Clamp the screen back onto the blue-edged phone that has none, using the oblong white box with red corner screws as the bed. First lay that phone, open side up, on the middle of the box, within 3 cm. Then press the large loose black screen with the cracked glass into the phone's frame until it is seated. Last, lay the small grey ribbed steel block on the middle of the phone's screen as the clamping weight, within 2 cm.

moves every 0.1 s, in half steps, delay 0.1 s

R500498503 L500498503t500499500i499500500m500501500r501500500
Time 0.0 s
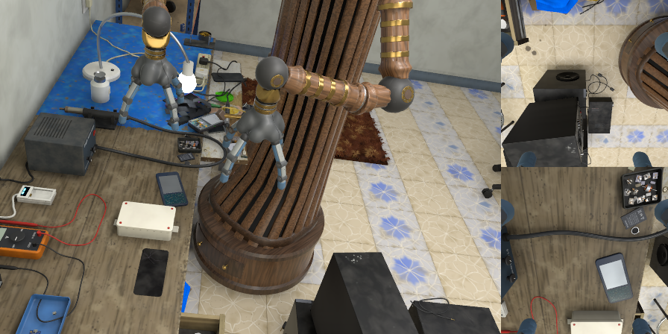C537 R454706575500600500572500430196t500390679i609500679m500609679r391500679e441640679 L533704522500600500428500570196t500610679i610500679m500390679r390500679e628654560

R488490503 L487504508500498500500t500494500i494500500m500506500r506500500
R468478507 L465512514500494500500t500488500i488500500m500512500r512500500
R443464508 L439520523500490500500t500489500i488500500m500512500r512500500
R423452511 L416528531500486500500t500491500i489500500m500511500r511500500e427514502
R415446513 L408532533497486500500t500494500i489500500m500511500r511500500e422510499
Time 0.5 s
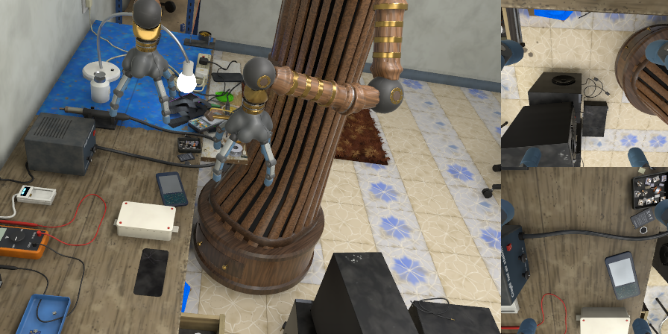C537 R443699577500600500572500430196t500390679i609500679m500609679r391500679e436636681 L521709526500600501423499564173t500597679i596500679m500404679r404500679e617657560

R415448513 L410530534497486500500t500495500i489500500m500511500r511500500e427506492
R419448511 L414530532499486502500t500495500i489500500m500511500r511500500e433496480
R421446510 L415534530498486503500t500493500i489500500m500511500r511500500e435492478
R421446510 L417538530498486503500t500492500i489500500m500511500r511500500e432492486
R421446510 L417548530498486503500t500491500i488500500m500511500r512500500e429492489
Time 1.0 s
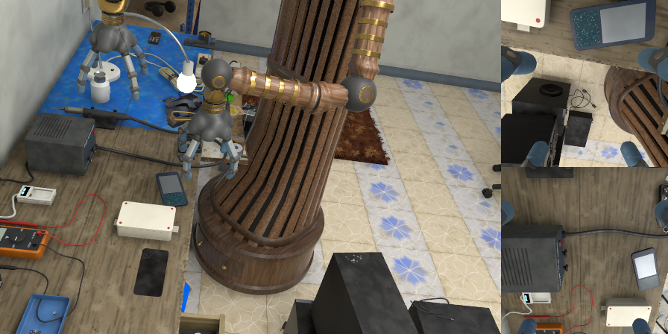C537 R419685579500600500572500430196t500390679i609500679m500609679r391500679e427625683 L496719534501600501415501553146t500586679i579500679m500421679r421500679e597656557

R424450510 L419556528498488503500t500491500i495500500m500505500r505500500e428488491
R440460509 L425564525499488504500t500491500i495500500m500505500r505500500e431488493
R461472507 L438566522499490504500t500491500
R483486503 L455556515499494504500t500502500i496500500m500503500r504500500
L474538509499496504500t500491499i481500498m500519498r519500498
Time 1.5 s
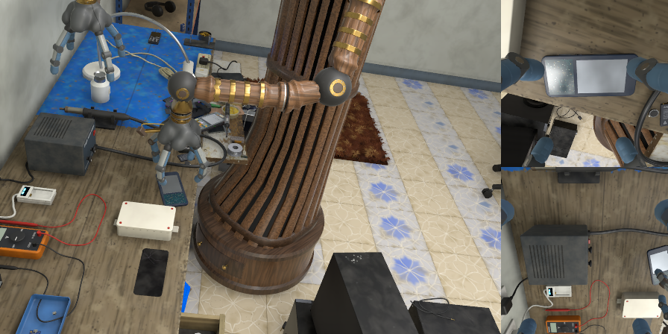C537 R404676581501600500572500430196t500390679i609500679m500609679r391500679e422618684 L477736541501600500410501544127t500574679i571500679m500428679r429500679e580653555

L490516503t500497500i499500500m500501500r501500500
Li504500500m500497500r496500500
Li509500501r491500501
Lm500496500
Lt500499500
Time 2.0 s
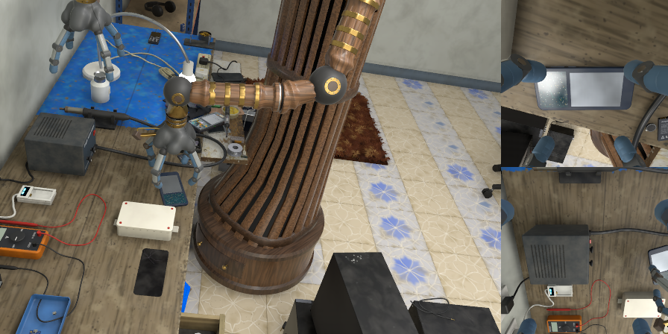C537 R405676581500600500572500430196t500390679i609500679m500609679r391500679e422618684 L476738541500600500410500544122t500571679i570500679m500430679r430500679e579653556

hold
R504496501
L504498501
hold
R504498501
L503498500
hold
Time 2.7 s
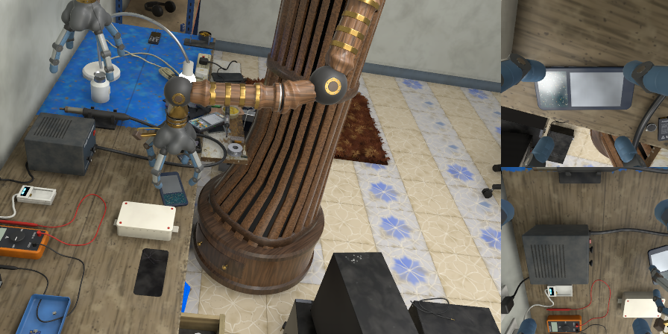C537 R405676581500600500572500430196t500390679i609500679m500609679r391500679e422618684 L476738541500600500410500544121t500571679i570500679m500430679r430500679e579654556

hold
Re496500495 Le494500491
Re495504494 Le495506489
R503496500e495508494 L503496500e496512492
Re493512493 Le496518492
R504496501e493514493 Le496522492
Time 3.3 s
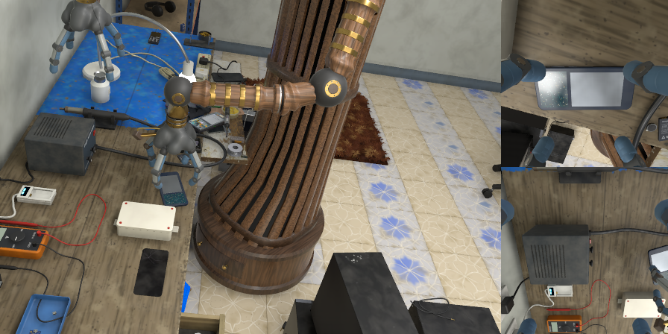C537 R405676581500600500572500430196t500390679i609500679m500609679r391500679e421620684 L476738541500600500410500544121t500570679i570500679m500430679r430500679e580657555

Re491518491 Le496524492
Re491518491 Le495528489
Re490520490 Le495530489
Re490520490 Le494530488
Re490520490 Le494530488
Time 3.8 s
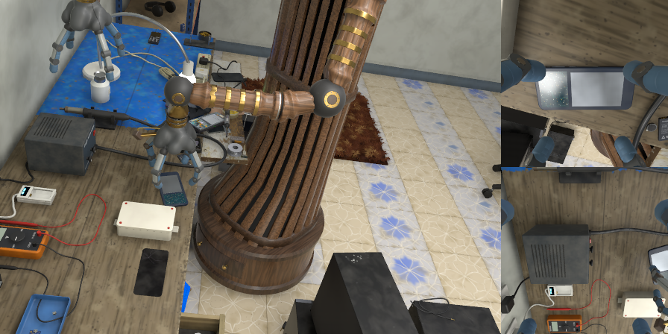C537 R405675581500600500572500430196t500390679i609500679m500609679r391500679e418626683 L476738541499600500410499544121t500570679i570500679m500430679r430500679e580666553

Re490520490 Le494532488
Re491522489 L503498502e492532487
Re491522489 Le492532487
Re491520489 Le490532486
Re491520489 Le490530486
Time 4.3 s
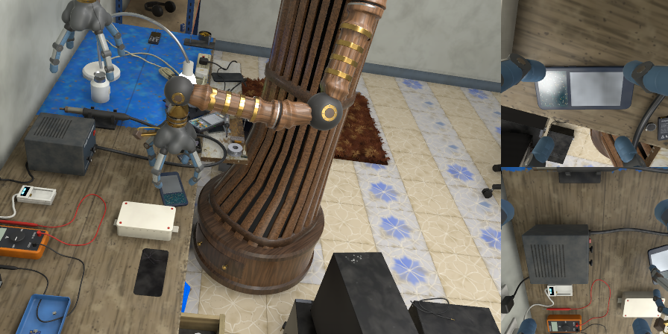C537 R405675581500600500572500430196t500390679i609500679m500609679r391500679e416633682 L476738541499600500410499544121t500570679i570500679m500430679r430500679e580676551

Re491520489 Le489530487
Re491520489 Le489530487
Re491518489 Le490528486
R503500500e493514490 L503500500e489522487
Re494512491 Le490516490
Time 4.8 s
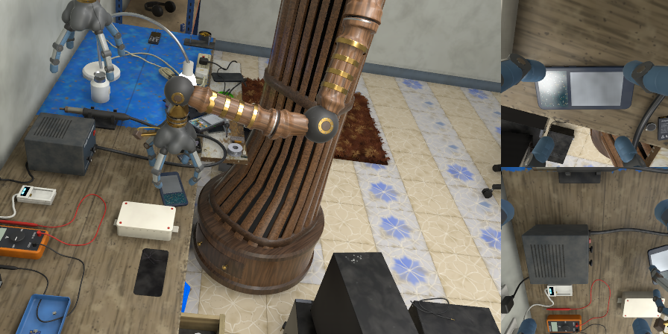C537 R405675581500600500572500430196t500390679i609500679m500609679r391500679e413638680 L476738541499600500410499543121t500570679i570500679m500430679r430500679e579684549

hold
Re497506493 L502500501e492506494
Le492506494
hold
hold
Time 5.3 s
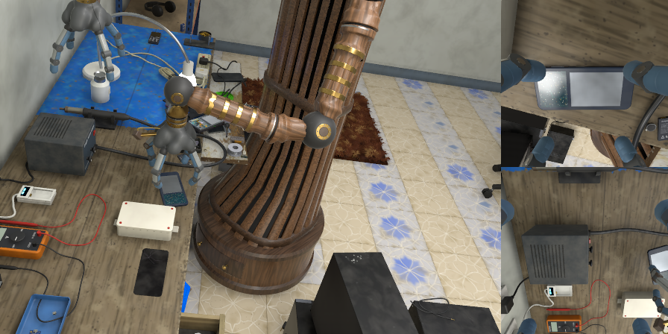C537 R405676581500600500572500430196t500390679i609500679m500609679r391500679e413640679 L476738541500600500410500544121t500570679i570500679m500430679r430500679e579687548

hold
hold
L506522502
L508542503498498499500
L507550505
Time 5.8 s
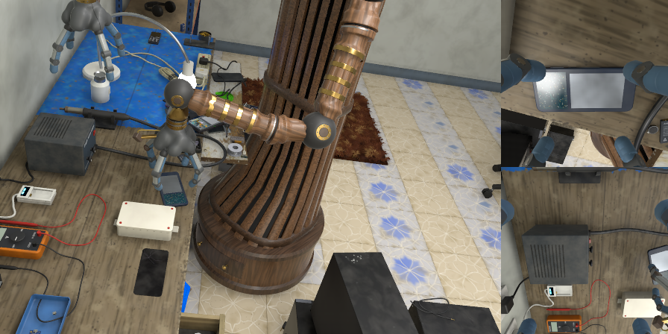C537 R405676581500600500572500430196t500390679i609500679m500609679r391500679e413640679 L476743541500600500410500543121t500570679i570500679m500430679r430500679e579688550

L505548503e501506508
L505542503e502504504
L504532501
L503522500
L503514500
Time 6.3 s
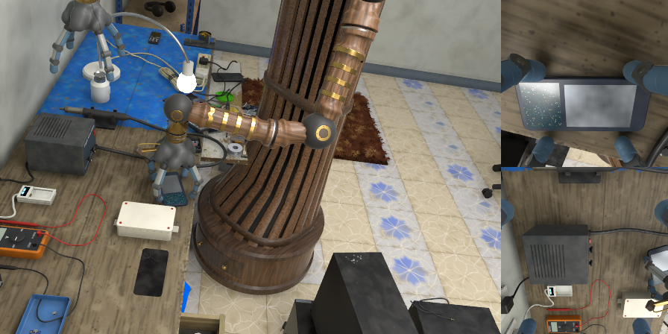C537 R405676581500600500572500430196t500390679i609500679m500609679r391500679e413640679 L477753542501600500410501543121t500570679i570500679m500430679r430500679e581690552

L503508500
Li501500500
hold
hold
L502498501t500495500i495500500m500505500r505500500
L502490501
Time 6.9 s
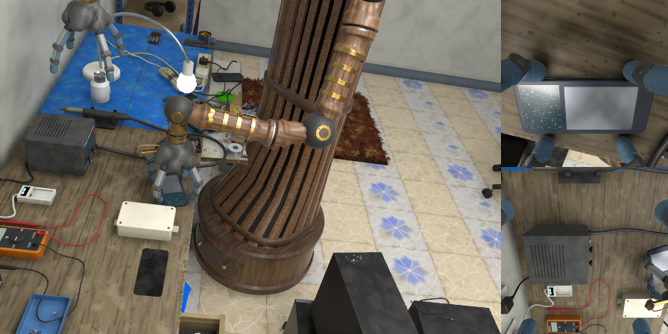C537 R405676581500600500572500430196t500390679i609500679m500609679r391500679e413640679 L477753542500600500410500543120t500570679i570500679m500430679r430500679e580690552

L503488500t500495500i495500500m500505500r505500500
L504492501t500495500i495500500m500505500r505500500
Lt500495500i495500500m500505500r505500500
Lt500495500i495500500m500505500r505500500
Lt500494500i495500500m500505500r505500500
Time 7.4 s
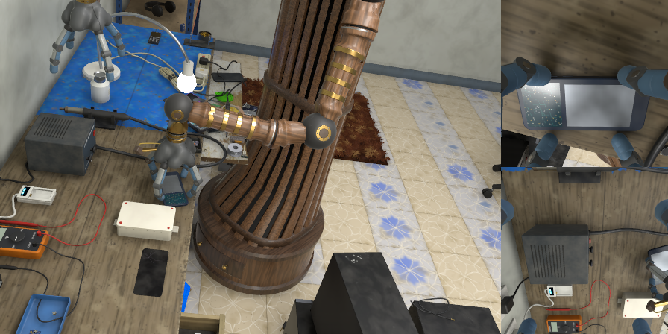C537 R405676581500600500572500430196t500390679i609500679m500609679r391500679e413640679 L477752542500600499410500543104t500562679i562500679m500438679r438500679e581690552

Lt500494500i495500500m500505500r505500500
Lt500494500i495500500m500505500r505500500
Lt500494500i499500500m500501500r501500500
Lt500494500
Lt500498500i499499500m501501500r501501500
Lt500494498i492499498m501509498r508501498
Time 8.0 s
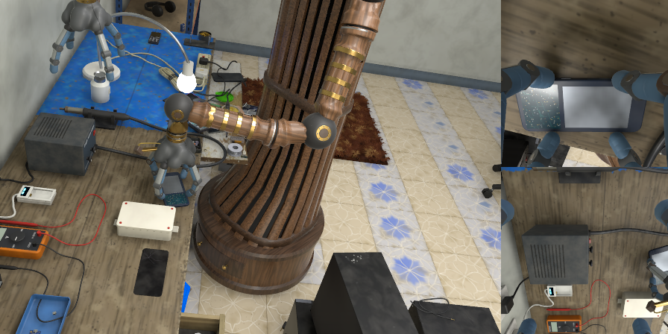C537 R405676581500600500572500430196t500390679i609500679m500609679r391500679e413640679 L477752542500600500410500543095t500555680i559500679m499440679r440499679e581690552

Lt500489496i485500496m501516496r516501496
Lt500486496i480500495m501521495r521501495
hold
hold
hold
Li484494496
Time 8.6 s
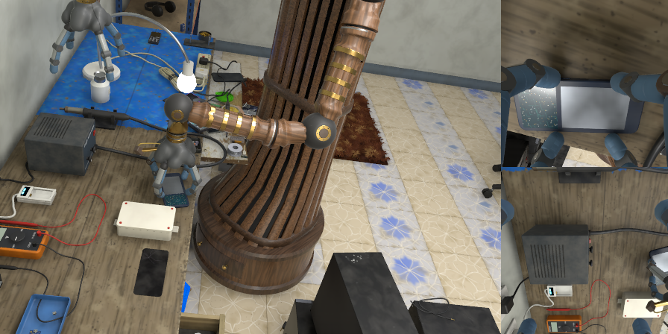C537 R405676581500600500572500430196t500390679i609500679m500609679r391500679e413640679 L477752542500600500410500543088t500553679i555506678m496445678r443494678e581690552

L502496501
hold
L503492500
L503472500
L501450498500502500500e492484480
L500428490500512500500e487474464
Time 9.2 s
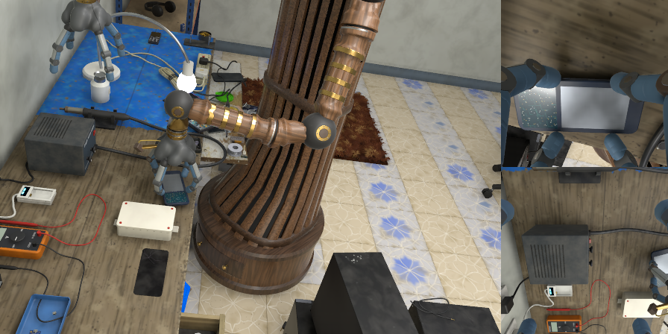C537 R405676581500600500572500430196t500390679i609500679m500609679r391500679e413640679 L477746542500600499410500543088t500553679i555506678m496445678r443494678e580689551

L497418480500524500500e485466452
L493438468502542501500e482460446
L490466456501556498500e485454442
L489484450501560498500e485452445
L488490452500562500500e487454449
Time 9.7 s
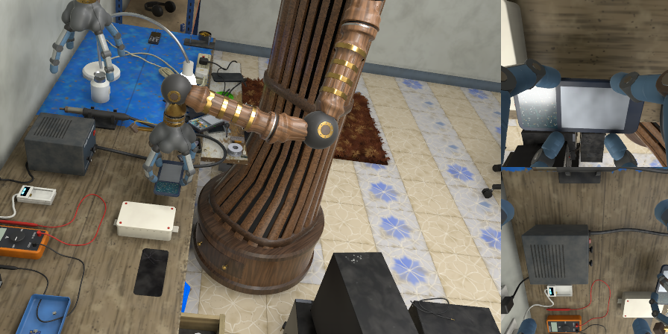C537 R405676581500600500572500430196t500390679i609500679m500609679r391500679e413640679 L474733532500600500436501576088t500553679i555506678m496445678r443494678e577678537

R503498502 L488494452500562500500e489454453
L489494450502562501500e487454456
L489494450502564501500e486456461
L489494450500562500500e484456464
L488494452499562502500e483456466
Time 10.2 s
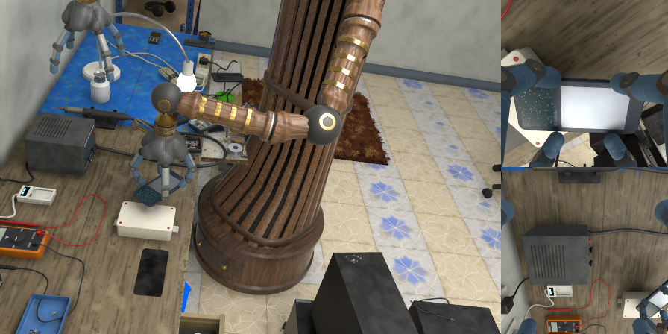C537 R405676581500600500572500430196t500390679i609500679m500609679r391500679e413640680 L470732518501600500491500600088t500553679i555506678m496445678r443494678e574666525

L488494452500562503500e482456470
L488492452502562501500e479458475
L489492453500562500500e477458477
L489494453499562502500e478460479
L490494456499556502500e477464484
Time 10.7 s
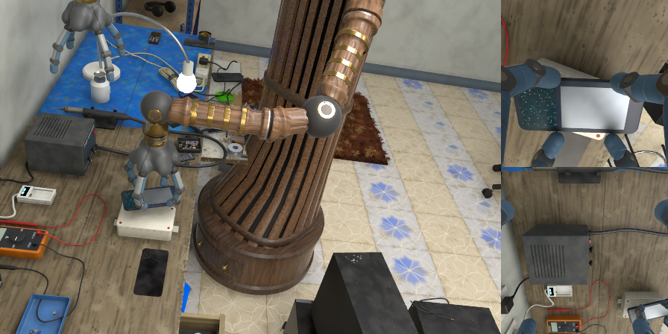C537 R405676581500600500572500430196t500390679i609500679m500609679r391500679e413640680 L466731505500600500550500587088t500553679i555506678m496445678r443494678e570655518

L493494465499544502500
L496496478499530502500
L500496490500516500500
L501496498
hold
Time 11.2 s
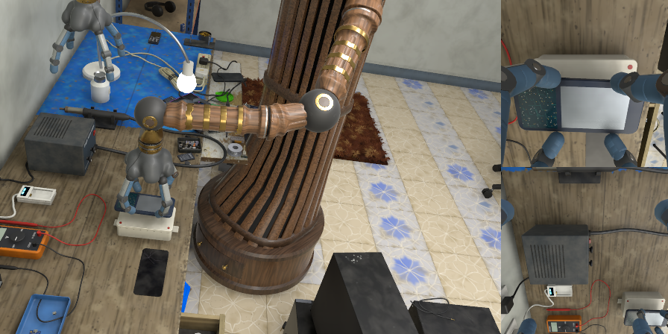C537 R405676581500600500572500430196t500390679i609500679m500609679r391500679e413640680 L464731499500600500570500572088t500553679i555506678m496445678r443494678e568651516

hold
L506516502499496502500
L509534501499492502500
L509538504
L508530503500496500500
L503522502
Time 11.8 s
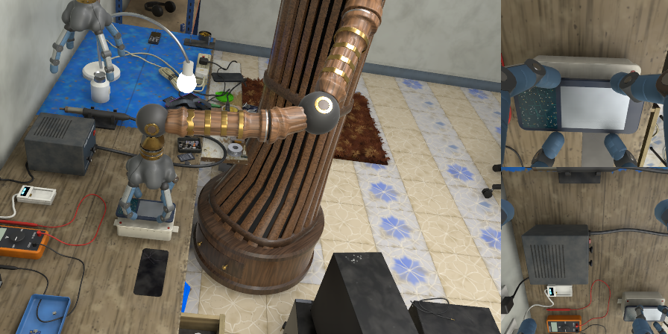C537 R405676581500600500572500430196t500390679i609500679m500609679r391500679e413640680 L466738500500600500567500574088t500553679i555506678m496445678r443494678e568655518

L502516501i484496496m504516496r517504496
Lt500494498i490496498m504510497r511504497
Lt500505500i502496500m504499500r500504500
Lt500512500i510496500m504490500r492504500
Lt500513501i512496501m504488501r490505501
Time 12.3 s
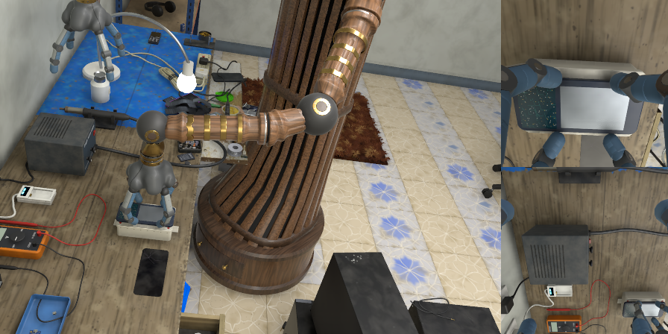C537 R405676581500600500572500430196t500390679i609500679m500609679r391500679e413640680 L466741500500600500566500575089t500554678i555506678m496445678r444494678e568656519

Lt500510501i511494501m504489501r491506501
Lt500503500i504496500m502496500r496504500
Li501498500m501499500
Li499500500
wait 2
L504474501e494486491
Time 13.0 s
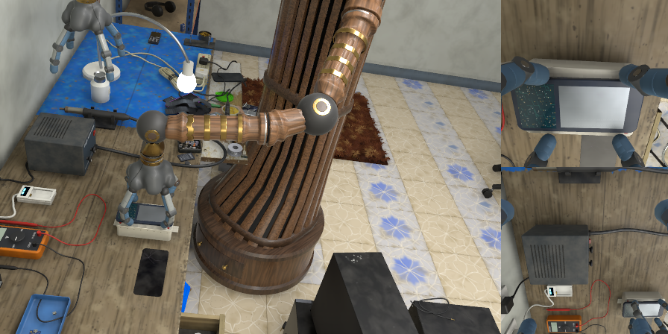C537 R405676581500600500572500430196t500390679i609500679m500609679r391500679e413640680 L466741500500600500566500575111t500565679i565500679m501435679r435500679e568656519

L504450498500496500500e499476484
L507438480500478500500
L511442464500460500500
L514464449500446500500
L516490443500436500500
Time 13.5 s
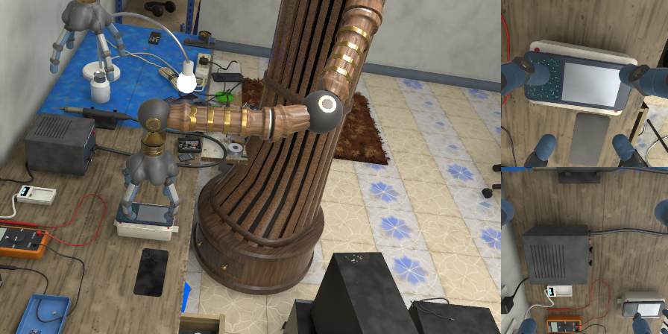C537 R405676581500600500572500430196t500390679i609500679m500609679r391500679e413640680 L467728494500600499549501587111t500565679i565500679m500435679r435500679e570651516

L517502438500432500500e487494501
L517504438500434500500e484490498
L517502438500434500500e482492502
L517504441499434502500e480494500
L517506441497434500500
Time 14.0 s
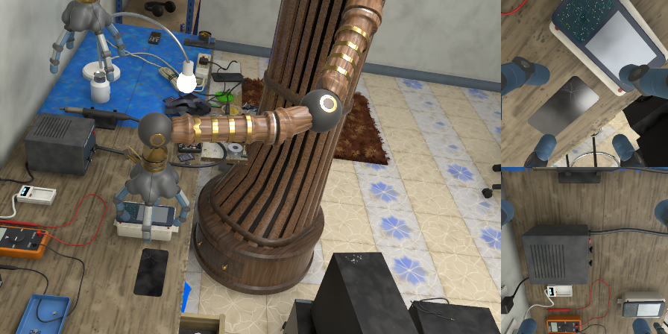C537 R405676581500600500572500430196t500390679i609500679m500609679r391500679e413640680 L471729476500600501486499599111t500565679i565500679m500435679r435500679e568650516

L517510441497434500500
L515522444497440500500
L513534450499448502500
L511534464500460500500
L508526479497474500500
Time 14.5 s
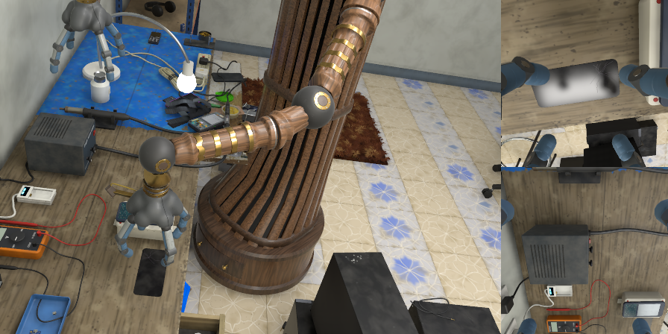C537 R405676581500600500572500430196t500390679i609500679m500609679r391500679e413640680 L475736461500600501434499575111t500565679i565500679m500435679r435500679e561649518

L504514491497488500500
hold
hold
hold
hold
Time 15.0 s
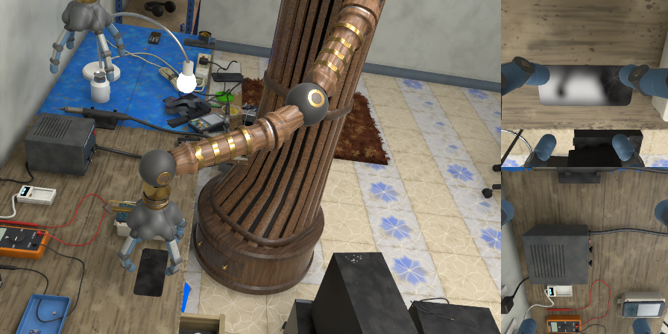C537 R405676581500600500572500430196t500390679i609500679m500609679r391500679e413640680 L475739459500600500428500569111t500565679i565500679m500435679r435500679e560649518

hold
L502496504
hold
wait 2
L502520504
L504540505
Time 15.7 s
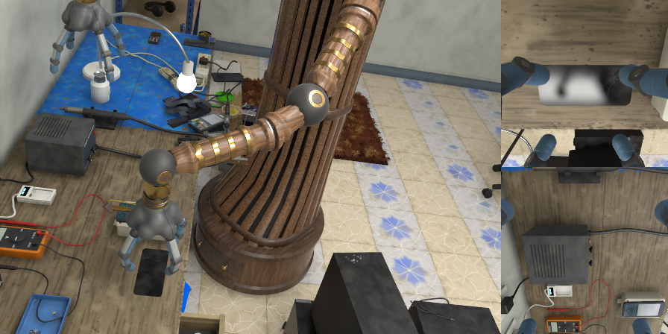C537 R405676581500600500572500430196t500390679i609500679m500609679r391500679e413640680 L475739459500600500428500570111t500565679i565500679m500435679r435500679e559649519

L504548505
L502544504
L502538504
L502530504497500500500
L503520502
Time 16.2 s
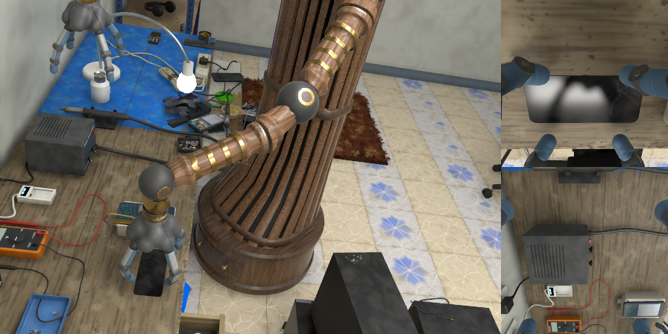C537 R405676581500600500572500430196t500390679i609500679m500609679r391500679e413640680 L475752459500600501428500570111t500565679i565500679m500435679r435500679e553651523

L503512502
L505506503m500501500
hold
Lt500495500i495500500m500505500r505500501
hold
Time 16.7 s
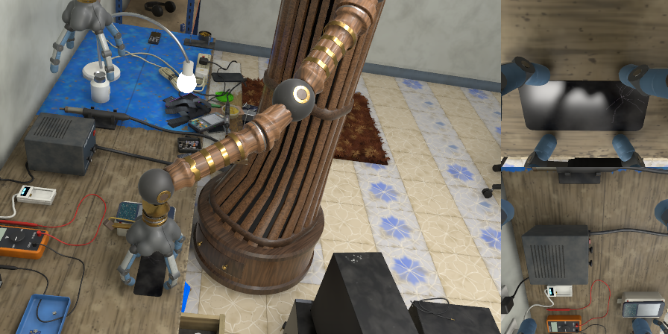C537 R405676582500600500572500430196t500390679i609500679m500609679r391500679e413640680 L475754459500600499428501569111t500565679i564500679m500435679r435500678e552650523

Lt500495500
Lt500495500i495500500m500505500
Lt500495500m500505500r505500500
Lt500495500i495500500m500505500
Lt500495500m500505500
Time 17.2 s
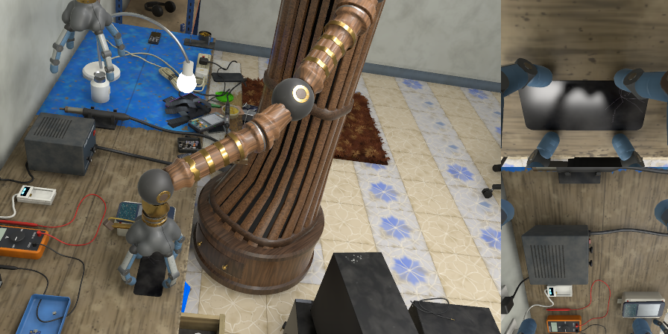C537 R405676581500600500572500430196t500390679i609500679m500609679r391500679e413640680 L475754459501600500428501570095t500557679i561500679m500442679r436500679e551650523

Lt500495500i495500500m500505500r505500500
Lt500495500i495500500m500505500
Lt500495500m500501500r505500500
L505506503t500495500i501500500r505500500
Lt500495500i501499500r505500500
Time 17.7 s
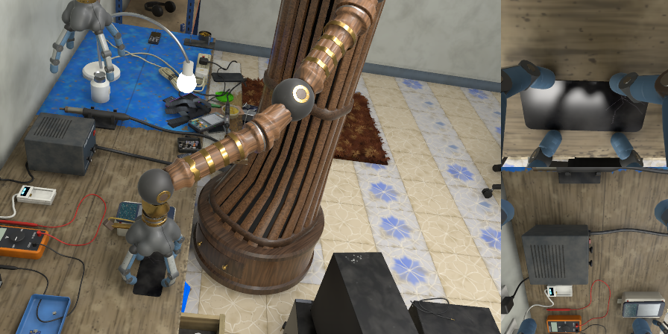C537 R405676581500600500572500430196t500390679i609500679m500609679r391500679e413640680 L475754459500600500428501570087t500551679i558501679m500444679r439500679e551650523

Lt500499500i499499500m500502500r501500500
Lt500496499i493500499m500507499r506500499
Lt500494498i491500498m500510498r508500498
hold
hold
Lm501509498r507502499
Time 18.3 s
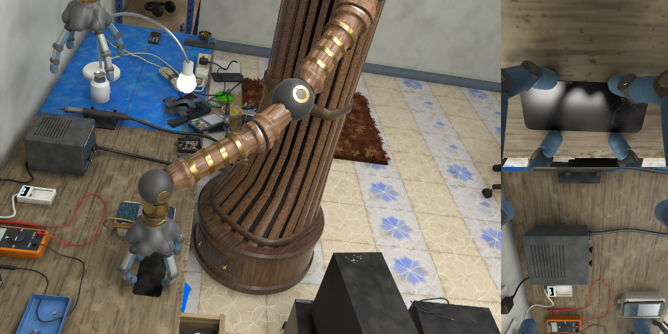C537 R405676581500600500572500430196t500390679i609500679m500609679r391500679e413640680 L475754459500600500428500570085t500550679i556502678m498445679r441497678e551650523

hold
hold
L507498505
L507488505
L505468503e508490489
L504446501i494498499e517484480
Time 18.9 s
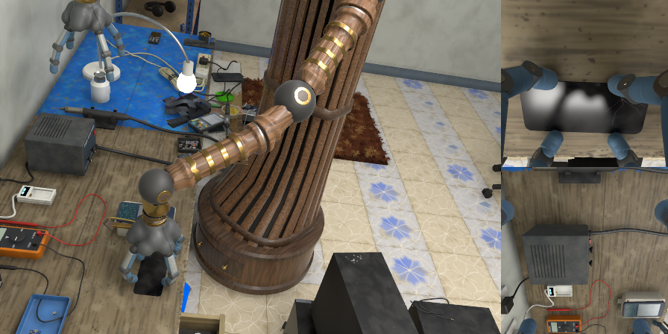C537 R405676581500600500572500430196t500390679i609500679m500609679r391500679e413640680 L475752460500600500428500570084t500549679i555502678m498446679r442498678e555651522

L503418502
L503402510502506501500
L498410520503524500500
L492432536501542498500
L486462547501556498500e503490495
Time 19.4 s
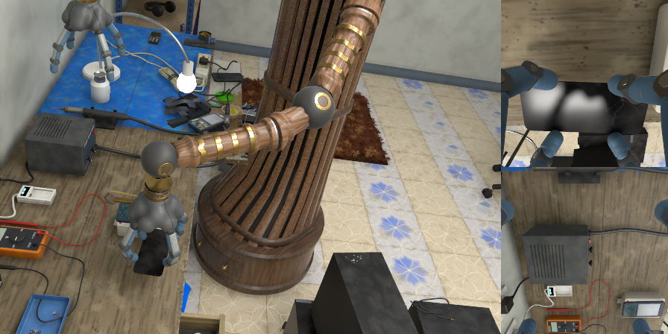C537 R405676581500600500572500430196t500390679i609500679m500609679r391500679e413640680 L474731462500600499437500578084t500549679i555502678m498446679r442498678e565649516

L486488554501564498500e500494497
L486498554503568500500e494498501
L485498556503568500500e493500503
L486498554500566500500e494498501
L488498555500566500500
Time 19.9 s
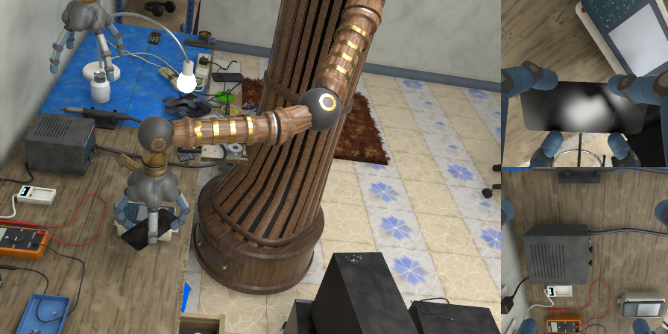C537 R405676581500600500572500430196t500390679i609500679m500609679r391500679e413640680 L470728477500600499495501600084t500549679i555502678m498446679r442498678e568650515

L486498554503566500500
L486498554503566500500
L487498550500562500500
L489498546500556500500e490490497
L493498537501544498500
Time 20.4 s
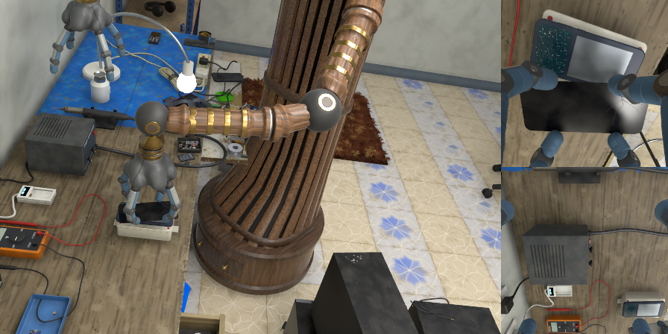C537 R405676581500600500572500430196t500390679i609500679m500609679r391500679e413640680 L466728491500600499554501584084t500549679i555502678m498446679r442498678e568649515

L495498524503530500500
L498500513502514501500
hold
hold
hold
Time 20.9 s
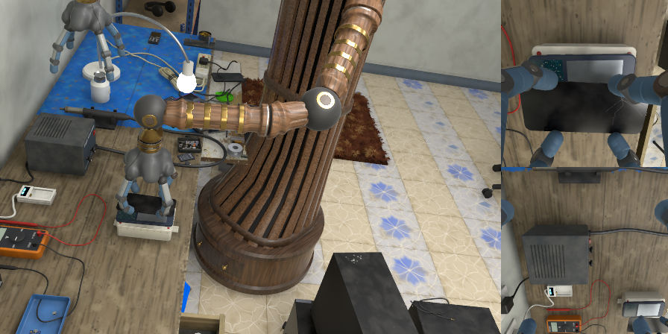C537 R405676581500600500572500430196t500390679i609500679m500609679r391500679e413640680 L464728495500600500569500572084t500549679i555502678m498446679r442498678e568649515

hold
L500514510500498500500
L499530519500494500500
L499536522500494500500
L498534516500496500500
L501530513
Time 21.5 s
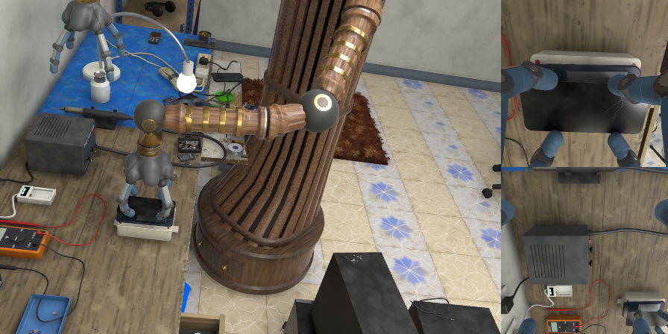C537 R405676581500600500572500430196t500390679i609500679m500609679r391500679e413640680 L464734499500600500567500574084t500549679i555502678m498446679r442498678e566653518

L501524508500498500500
L500516503499498502500
L502512501
Lt500499499i497498500m502504499r504502500
Lt500506500i502498500m502498500r500502500
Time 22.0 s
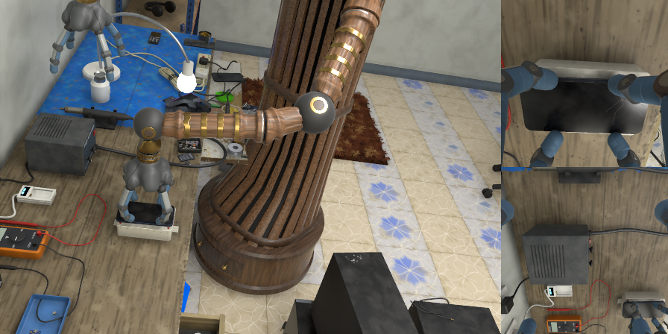C537 R405676581500600500572500430196t500390679i609500679m500609679r391500679e413640680 L464740500500600500566500575084t500549679i555502678m498446679r442498678e566655520

Lt500511500i506498500m502494500r498502500
Lt500511500m502493500r497502500
Lt500507500i505499500m501493500
Li502500500m500497500
hold
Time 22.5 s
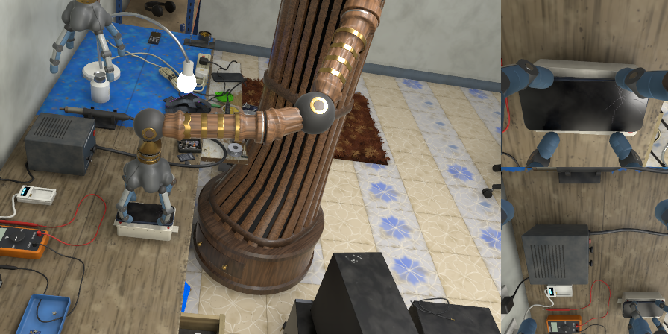C537 R405676581500600500572500430196t500390679i609500679m500609679r391500679e413640680 L464740500500600500566500575102t500561678i561500678m500439678r440500678e566655519

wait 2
L503494500
L501488498t500498500i498500500m500502500r502500500
Lt500492500i492500500m500508500r508500500e488488496
Lt500489500i489500500m500511500r511500500
Lt500489500i489500500m500511500r511500500
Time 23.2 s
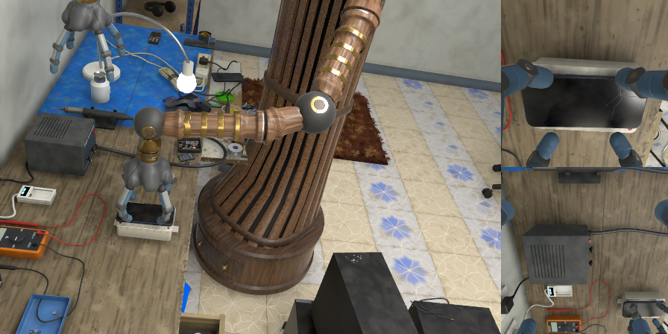C537 R405676581500600500572500430196t500390679i609500679m500609679r391500679e413640680 L463739500500600500566500575094t500556679i557500678m500443678r444500678e566654519

Lt500489500i489500500m500511500r511500500
Lt500489500i489500500m500511500r511500500
Lt500499500i498500500m500502500r502500500
Lt500496499i493500498m500507498r507500498
Lt500498500i497500500m500503500r503500500
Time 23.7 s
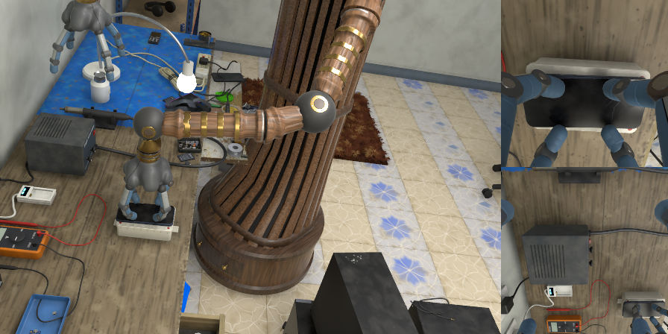C537 R405676581500600500572500430196t500390679i609500679m500609679r391500679e413640680 L463739500500600500566500575068t500544679i544500678m500456678r457500678e566654519

Lt500498500i498500500m500502500r502500500
Lt500496499i496500499m500505499r505500499
Lt500499501i499500501m500501501r501500501
Lt500498500i498500500m500502500r502500500
Lt500501501i501500501m500499501r498500501
hold
L503502502
L502508501
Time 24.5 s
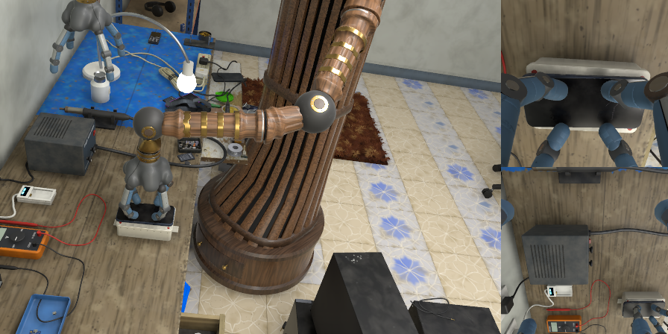C537 R405676581500600500572500430196t500390679i609500679m500609679r391500679e413640680 L463739500500600500566500575060t500540679i540500678m500460678r460500678e566654519

L502510501
L502510501
L503514502
L503518502r500500501
L502522501
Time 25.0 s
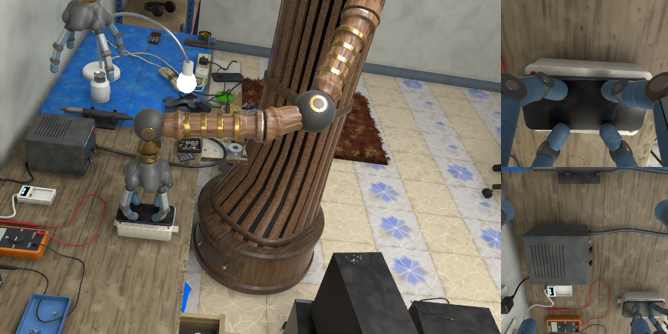C537 R405675582500600500572500430196t500390679i609500679m500609679r391500679e413640680 L463740500500600500566501575060t500540679i540500678m500460678r460500678e565654519

L503526502t500496499i495500499m500504499r505500499
L503526502t500495498i493500498m500506498r507500498
hold
hold
hold
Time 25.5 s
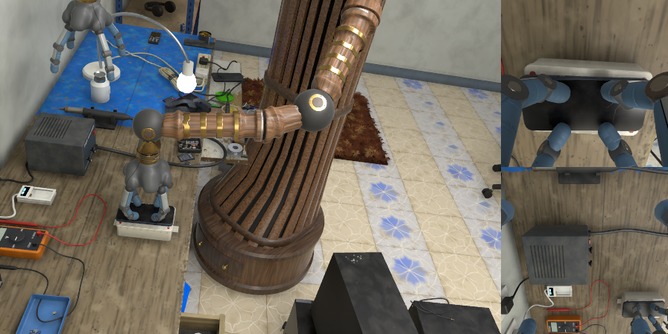C537 R405676582500600500572500430196t500390679i609500679m500609679r391500679e413640679 L463741500500600500566500575055t500538677i534500676m500464676r464500676e565654520

L503498502t500497500i499500500r502500500
L505470506t500500501i502500501m500498502r498500501
L514434522t500506502i508500502m500492502r492500502e523486482
L528414547t500501502i503500503m500497503r497500503e535486478
L545438579t500497501i499500502m500501502r501500502e545510493
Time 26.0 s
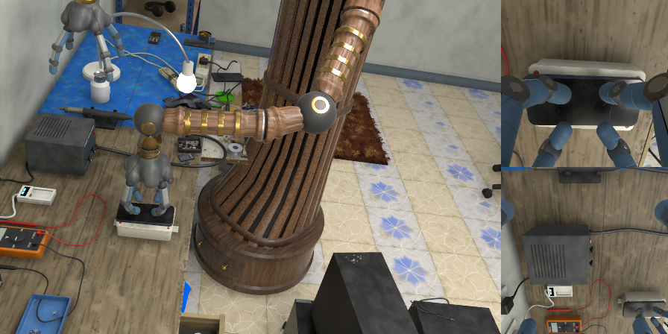C537 R405676581500600500572500430196t500390679i609500679m500609679r391500679e413640680 L465732503500600499566501575058t500539678i537500677m500462677r462500677e571653516

L558476605t500496500i497500501m500503501r503500501e549532508
L562498613t500495500i495500500m500505500r505500500e547540516
L561502615t500498500i496500499m500504499r504500499e544542521
L561504615t500495498i492500497m500508497r508500497e539542525
L562504616502498497500t500499500i498500500m500501500r502500500e535542527
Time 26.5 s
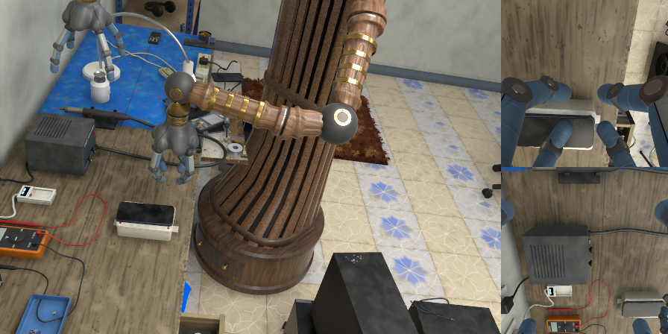C537 R405676581500600500572500430196t500390679i609500679m500609679r391500679e413640680 L480726531498600499566502575048t500534679i533500679m500466679r467500679e586664520

L562504616t500497499i496500499m500504499r504500499e531540529
L562502616t500501501i502500501m500498501r498500501e527530524
L562502616t500499499i498500499m500502499r502500499e518506503
L562504616t500501501i503500501m500498501r498500501e511498495
L564504614i502500501e501492491
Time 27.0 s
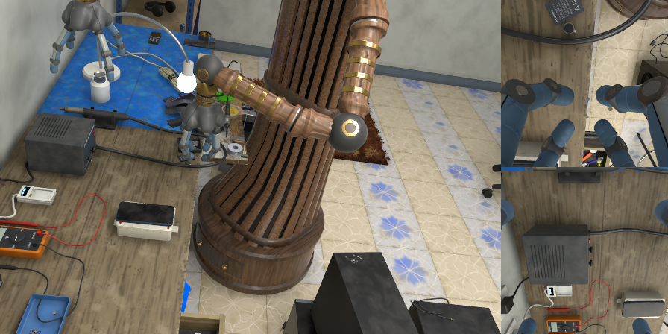C537 R405676581500600500572500430196t500390679i609500679m500609679r391500679e413640680 L497727562499600499565501576043t500531678i530500678m500469678r470500678e594670524

L564504614e496502502
L562504616e484496498
L562504616e476500503
L562512613e480520520
L560520612501498498500e486536537
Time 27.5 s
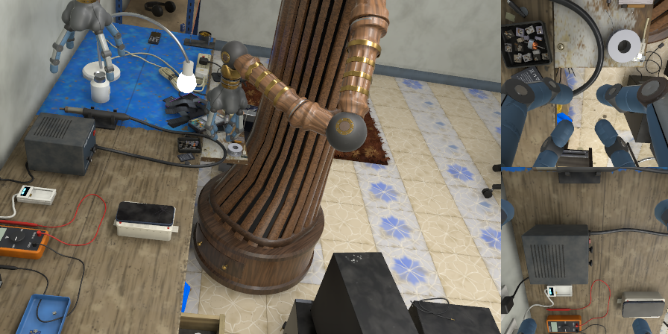C537 R405676581500600500572500430196t500390679i609500679m500609679r391500679e413640679 L514728594499600499565501576045t500532679i532500679m500468679r468500679e590671526

L556528604e488538541
L549534589e490534537
L537528568
L525520545
L514510522
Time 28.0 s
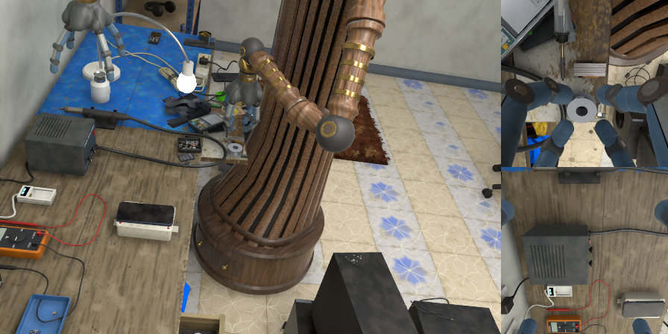C537 R405676581500600500572500430196t500390679i609500679m500609679r391500679e413640679 L526736617500600499564501577045t500532679i532500679m500468679r468500679e588680536

hold
hold
hold
hold
L503500500
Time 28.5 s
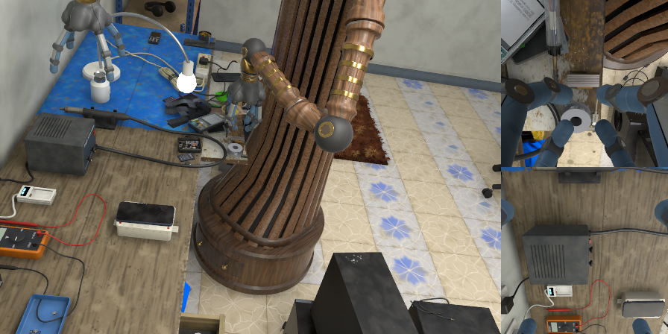C537 R405676581500600500572500430196t500390679i609500679m500609679r391500679e413640679 L527737619500600500564500577045t500532679i532500679m500468679r468500679e588680536

hold
L501500498
L501500498
L503500500
hold
L503504502
L507522510
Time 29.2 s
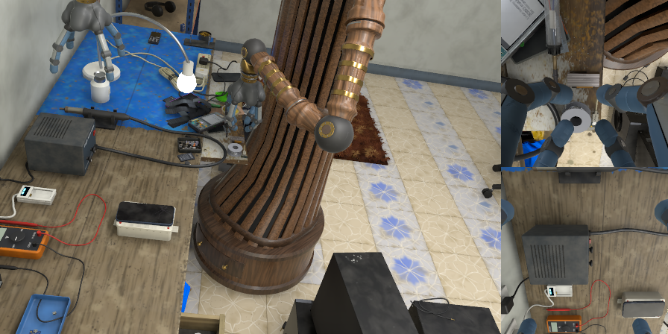C537 R405676581500600500572500430196t500390679i609500679m500609679r391500679e413640679 L527737619500600500564500577045t500532679i532500679m500468679r468500679e588680536

L513542519
L513554516
L509554511
L505546506
L503532502t500497500i497500500m500502500r502500500
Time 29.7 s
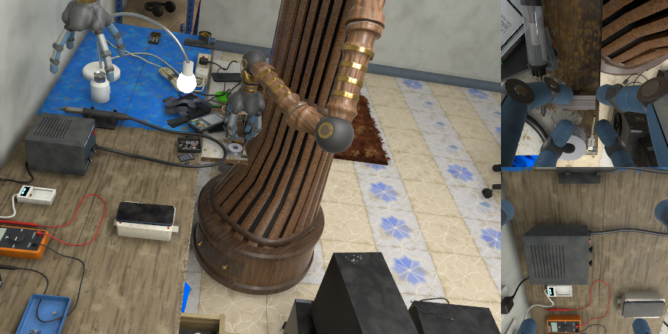C537 R405676581500600500572500430196t500390679i609500679m500609679r391500679e413640679 L529751622500600499564500577045t500532679i532500679m500468679r468500679e589682538

L500516500502500501500t500497499i496500499m500503499r503500499
L496508499t500492497i489500496m500510496r511500496
L496502499t500499500i499500500m500501500r501500500
L497500500t500495498i494500497m500506497r506500497
Lt500498499i498500499m500502499r502500499
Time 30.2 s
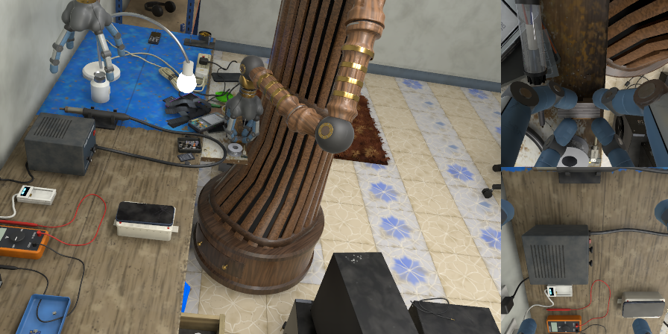C537 R405676581500600500572500430196t500390679i609500679m500609679r391500679e413640679 L528753622500600500564500577035t500527678i526500677m500473677r474500677e589682538

L500498500i496500499m500504499r504500499
Lt500499500r502500500
hold
Lt500498500i497499499m500503499r502500499
Lt500497499i496499498m500504498r503500498
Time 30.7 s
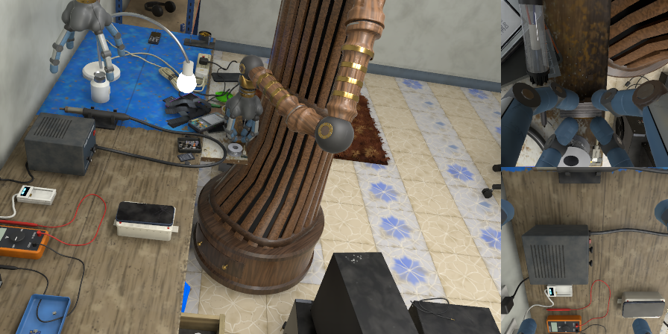C537 R405676581500600500572500430196t500390679i609500679m500609679r391500679e413640679 L528753622500600500564500577030t500525677i523501676m500476677r477500676e589682538

Li495499498m500505498r504500498
Lt500497498i495499497m501506497r505500497
Lt500497498i494499496m501507496r506501497
Lt500496498i493499496m501508496r507501497
Lt500496498i492499495m501509495r508501496
Lt500495498i491499496m501510495r509501496
Li490498495m501511494r510501495
L502496501t500494497i489498494m501512493r511501494
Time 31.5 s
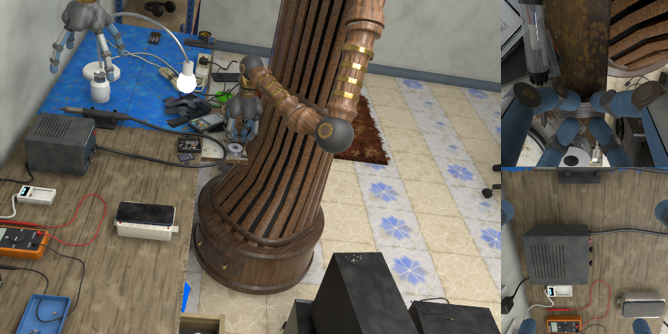C537 R405676581500600500572500430196t500390679i609500679m500609679r391500679e413640679 L528753622500600500564500577027t500522676i521502675m499476676r478499675e589682538

L503494500t500493497i489498494m501514493r512501494
L503490500t500492496i488497493m502514492r513501493
L502472501
L501446498
L497418488e487488488
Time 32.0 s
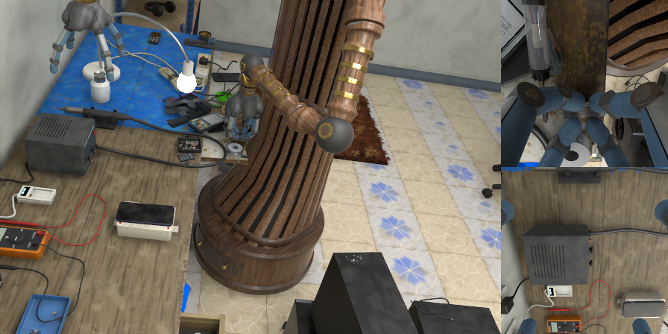C537 R405676581500600500572500430196t500390679i609500679m500609679r391500679e413640679 L528748622500600500564500577023t500521676i518506674m497479675r480496675e589682538

L486400471e462462461
L469420436e470444442
L451452404e499444440
L444480386500502500500
L444494382
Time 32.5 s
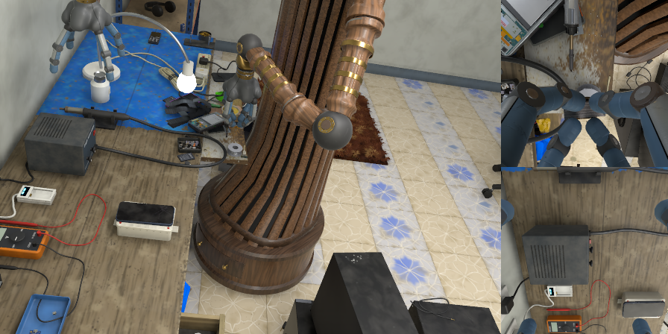C537 R405676581500600500572500430196t500390679i609500679m500609679r391500679e413640679 L519729606500600500564500576023t500521676i518506674m497479675r480496675e586669525

L444498382
L443498383e512454462
L442498385499502502500e503454465
L442498382e501460471
L443498383e495466477
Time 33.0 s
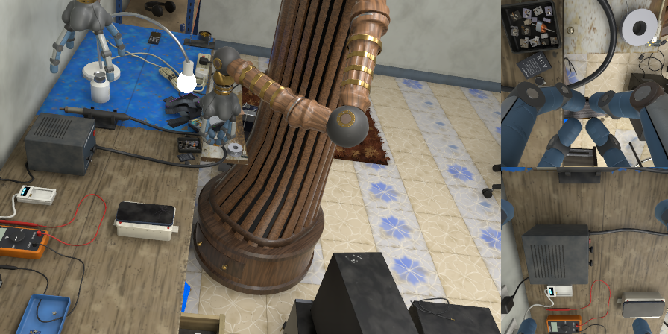C537 R405676581500600500572500430196t500390679i609500679m500609679r391500679e413640679 L502729573500600500566500575023t500521676i518506674m497479675r480496675e589658515

L443498383e488466479
L442498385499502502500e482470484
L443496383e480484493
L444498386
L444498386
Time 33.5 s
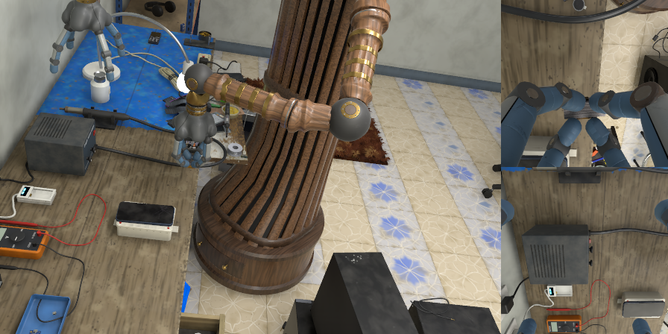C537 R405676581500600500572500430196t500390679i609500679m500609679r391500679e413640679 L486729540500600501566499575023t500521676i518506674m497479675r480496675e585651511

L443498383497502500500e454470492
L442498385e447466494
L446496393e445470498
L451496404498502503500e447474502
L463498427e455482505
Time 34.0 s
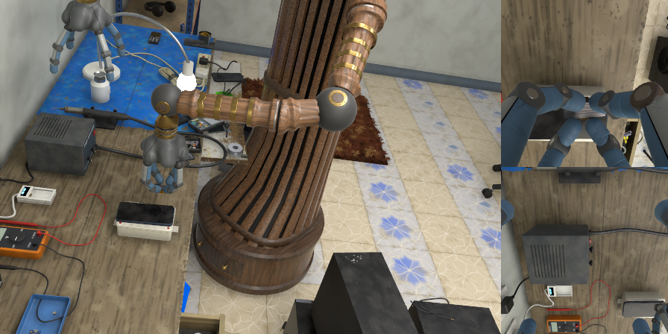C537 R405676581500600500572500430196t500390679i609500679m500609679r391500679e413640680 L470729509501600501567499574023t500521676i518506674m497479675r480496675e572643510

L476498451e467488506
L492500477
L499498494
hold
hold
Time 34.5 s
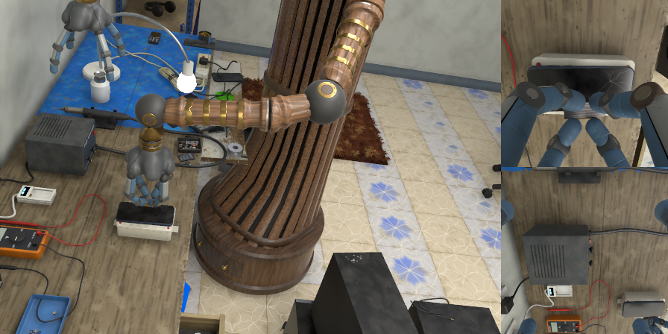C537 R405676581500600500572500430196t500390679i609500679m500609679r391500679e413640680 L465729500500600500568500574023t500521676i518506674m497479675r480496675e568641510

hold
hold
L500516503
L502534504
L502538504
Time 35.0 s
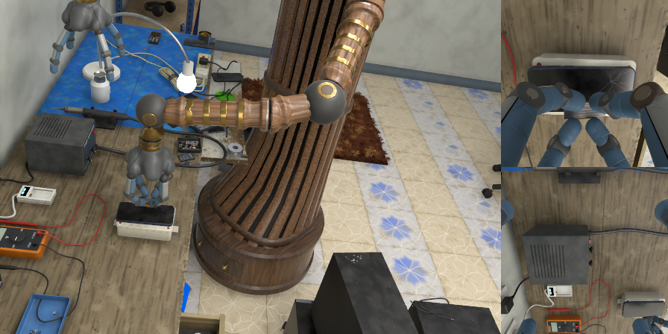C537 R405676581500600500572500430196t500390679i609500679m500609679r391500679e413640680 L464732500500600500568500573023t500521676i518506674m497479675r480496675e567643512

L502530501
L502520501
L503514502i490496495m503512494
L504506501t500498498i496496498m503507497r505504497
Lt500505502i506496502m503497501r495504502
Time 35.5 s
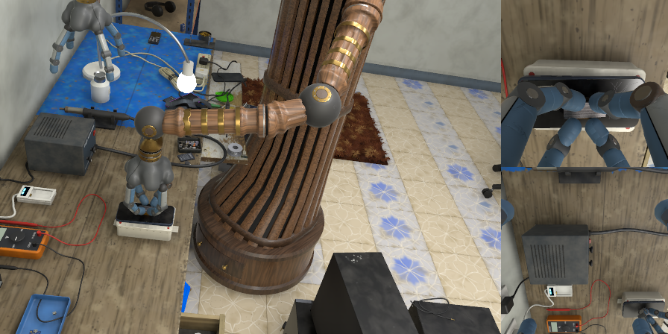C537 R405676581500600500572500430196t500390679i609500679m500609679r391500679e413640680 L464739500500600500568500574023t500520675i518506674m497478675r481495674e566646513

L503502500t500511504i513496505m503491504r488504505
Lt500512504i514496505m503489504r486504505
Lt500510503i510497503r486504505
Lt500503501i504498501m500496501r485504506
Lr487504505
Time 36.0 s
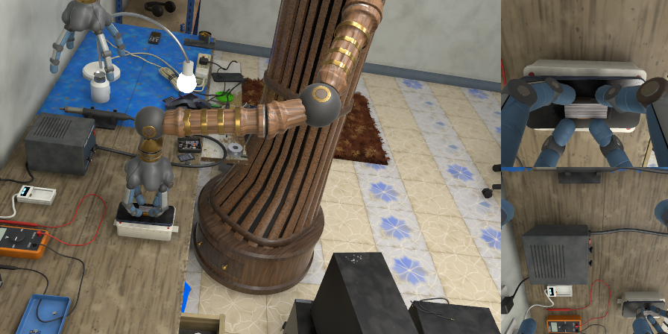C537 R405676581500600500572500430196t500390679i609500679m500609679r391500679e413640680 L464739500500600500568500574045t500533679i531501679m500469679r470499678e566646514

Lt500499500r499500501
Lr503499499
Lr505498499
Lr503499499
hold
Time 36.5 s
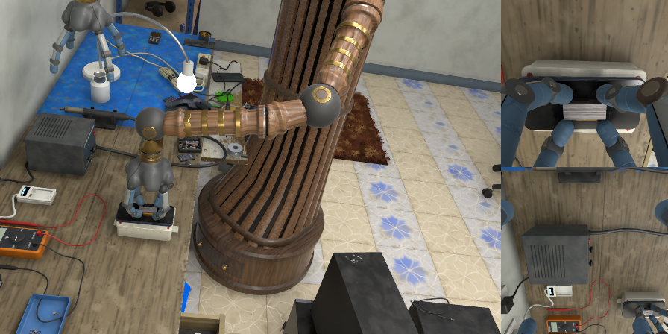C537 R405676581500600500572500430196t500390679i609500679m500609679r391500679e413640680 L464739500500600500568500574045t500532679i532500679m500468679r467500680e567646514

L502496501
hold
hold
hold
L503476502t500505500i505500500m500495500r495500500e492484494
L502452504t500502500i503500500m500497500r498500500
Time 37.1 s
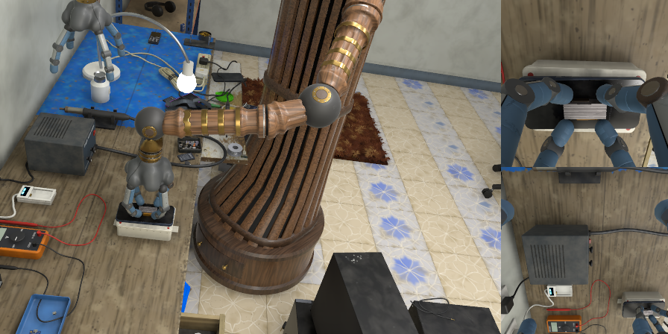C537 R405676581500600500572500430196t500390679i609500679m500609679r391500679e413640680 L464739500500600500568500574045t500533679i532500679m500468679r468500679e567644513

L502426511t500507500i507500500m500493500r493500500
L501412526t500510500i511500500m500489500r489500500
L500410552t500515500i516500500m500484500r484500500e499468484
L498422575t500517500i518500500m500482500r482500500e493474490
L498436582t500515500i516500500m500484500r484500500e485484497
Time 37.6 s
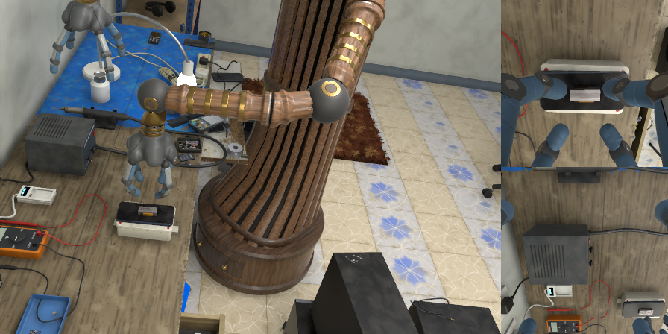C537 R405676581500600500572500430196t500390679i609500679m500609679r391500679e413640680 L464718508499600499568501574075t500548679i546500679m500454679r454500679e569637508

L498450579e482490502
L499462563
L500474544
L501486523
hold
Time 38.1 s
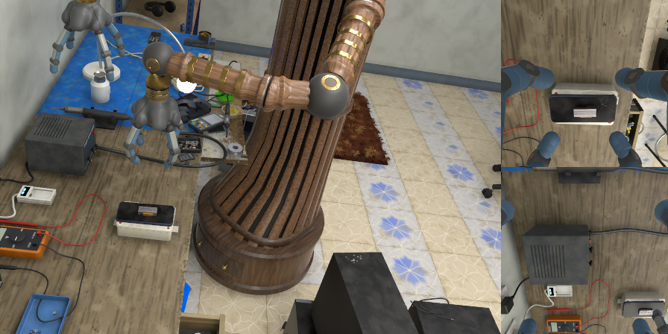C537 R405676581500600500572500430196t500390679i609500679m500609679r391500679e413640680 L463707525499600499568501574100t500560679i559500679m500441679r441500679e567635508

hold
hold
hold
hold
hold
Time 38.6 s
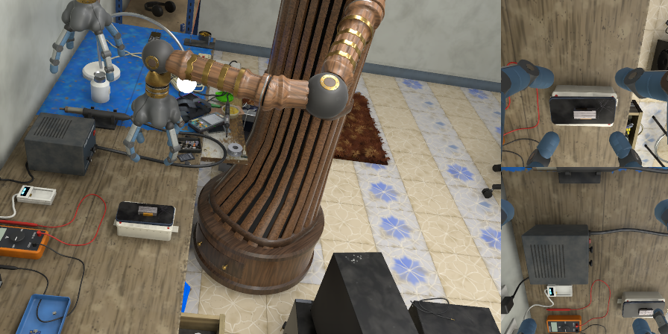C537 R405676581500600500572500430196t500390679i609500679m500609679r391500679e413640680 L463707525500600500568500574100t500560679i559500679m500440679r441500679e567635508

hold
hold
hold
hold
hold
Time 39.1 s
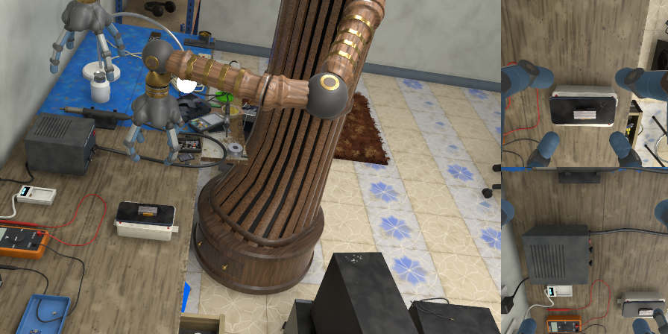C537 R405676581500600500572500430196t500390679i609500679m500609679r391500679e413640680 L463707525500600500568500574100t500560679i559500679m500440679r441500679e567635508

done
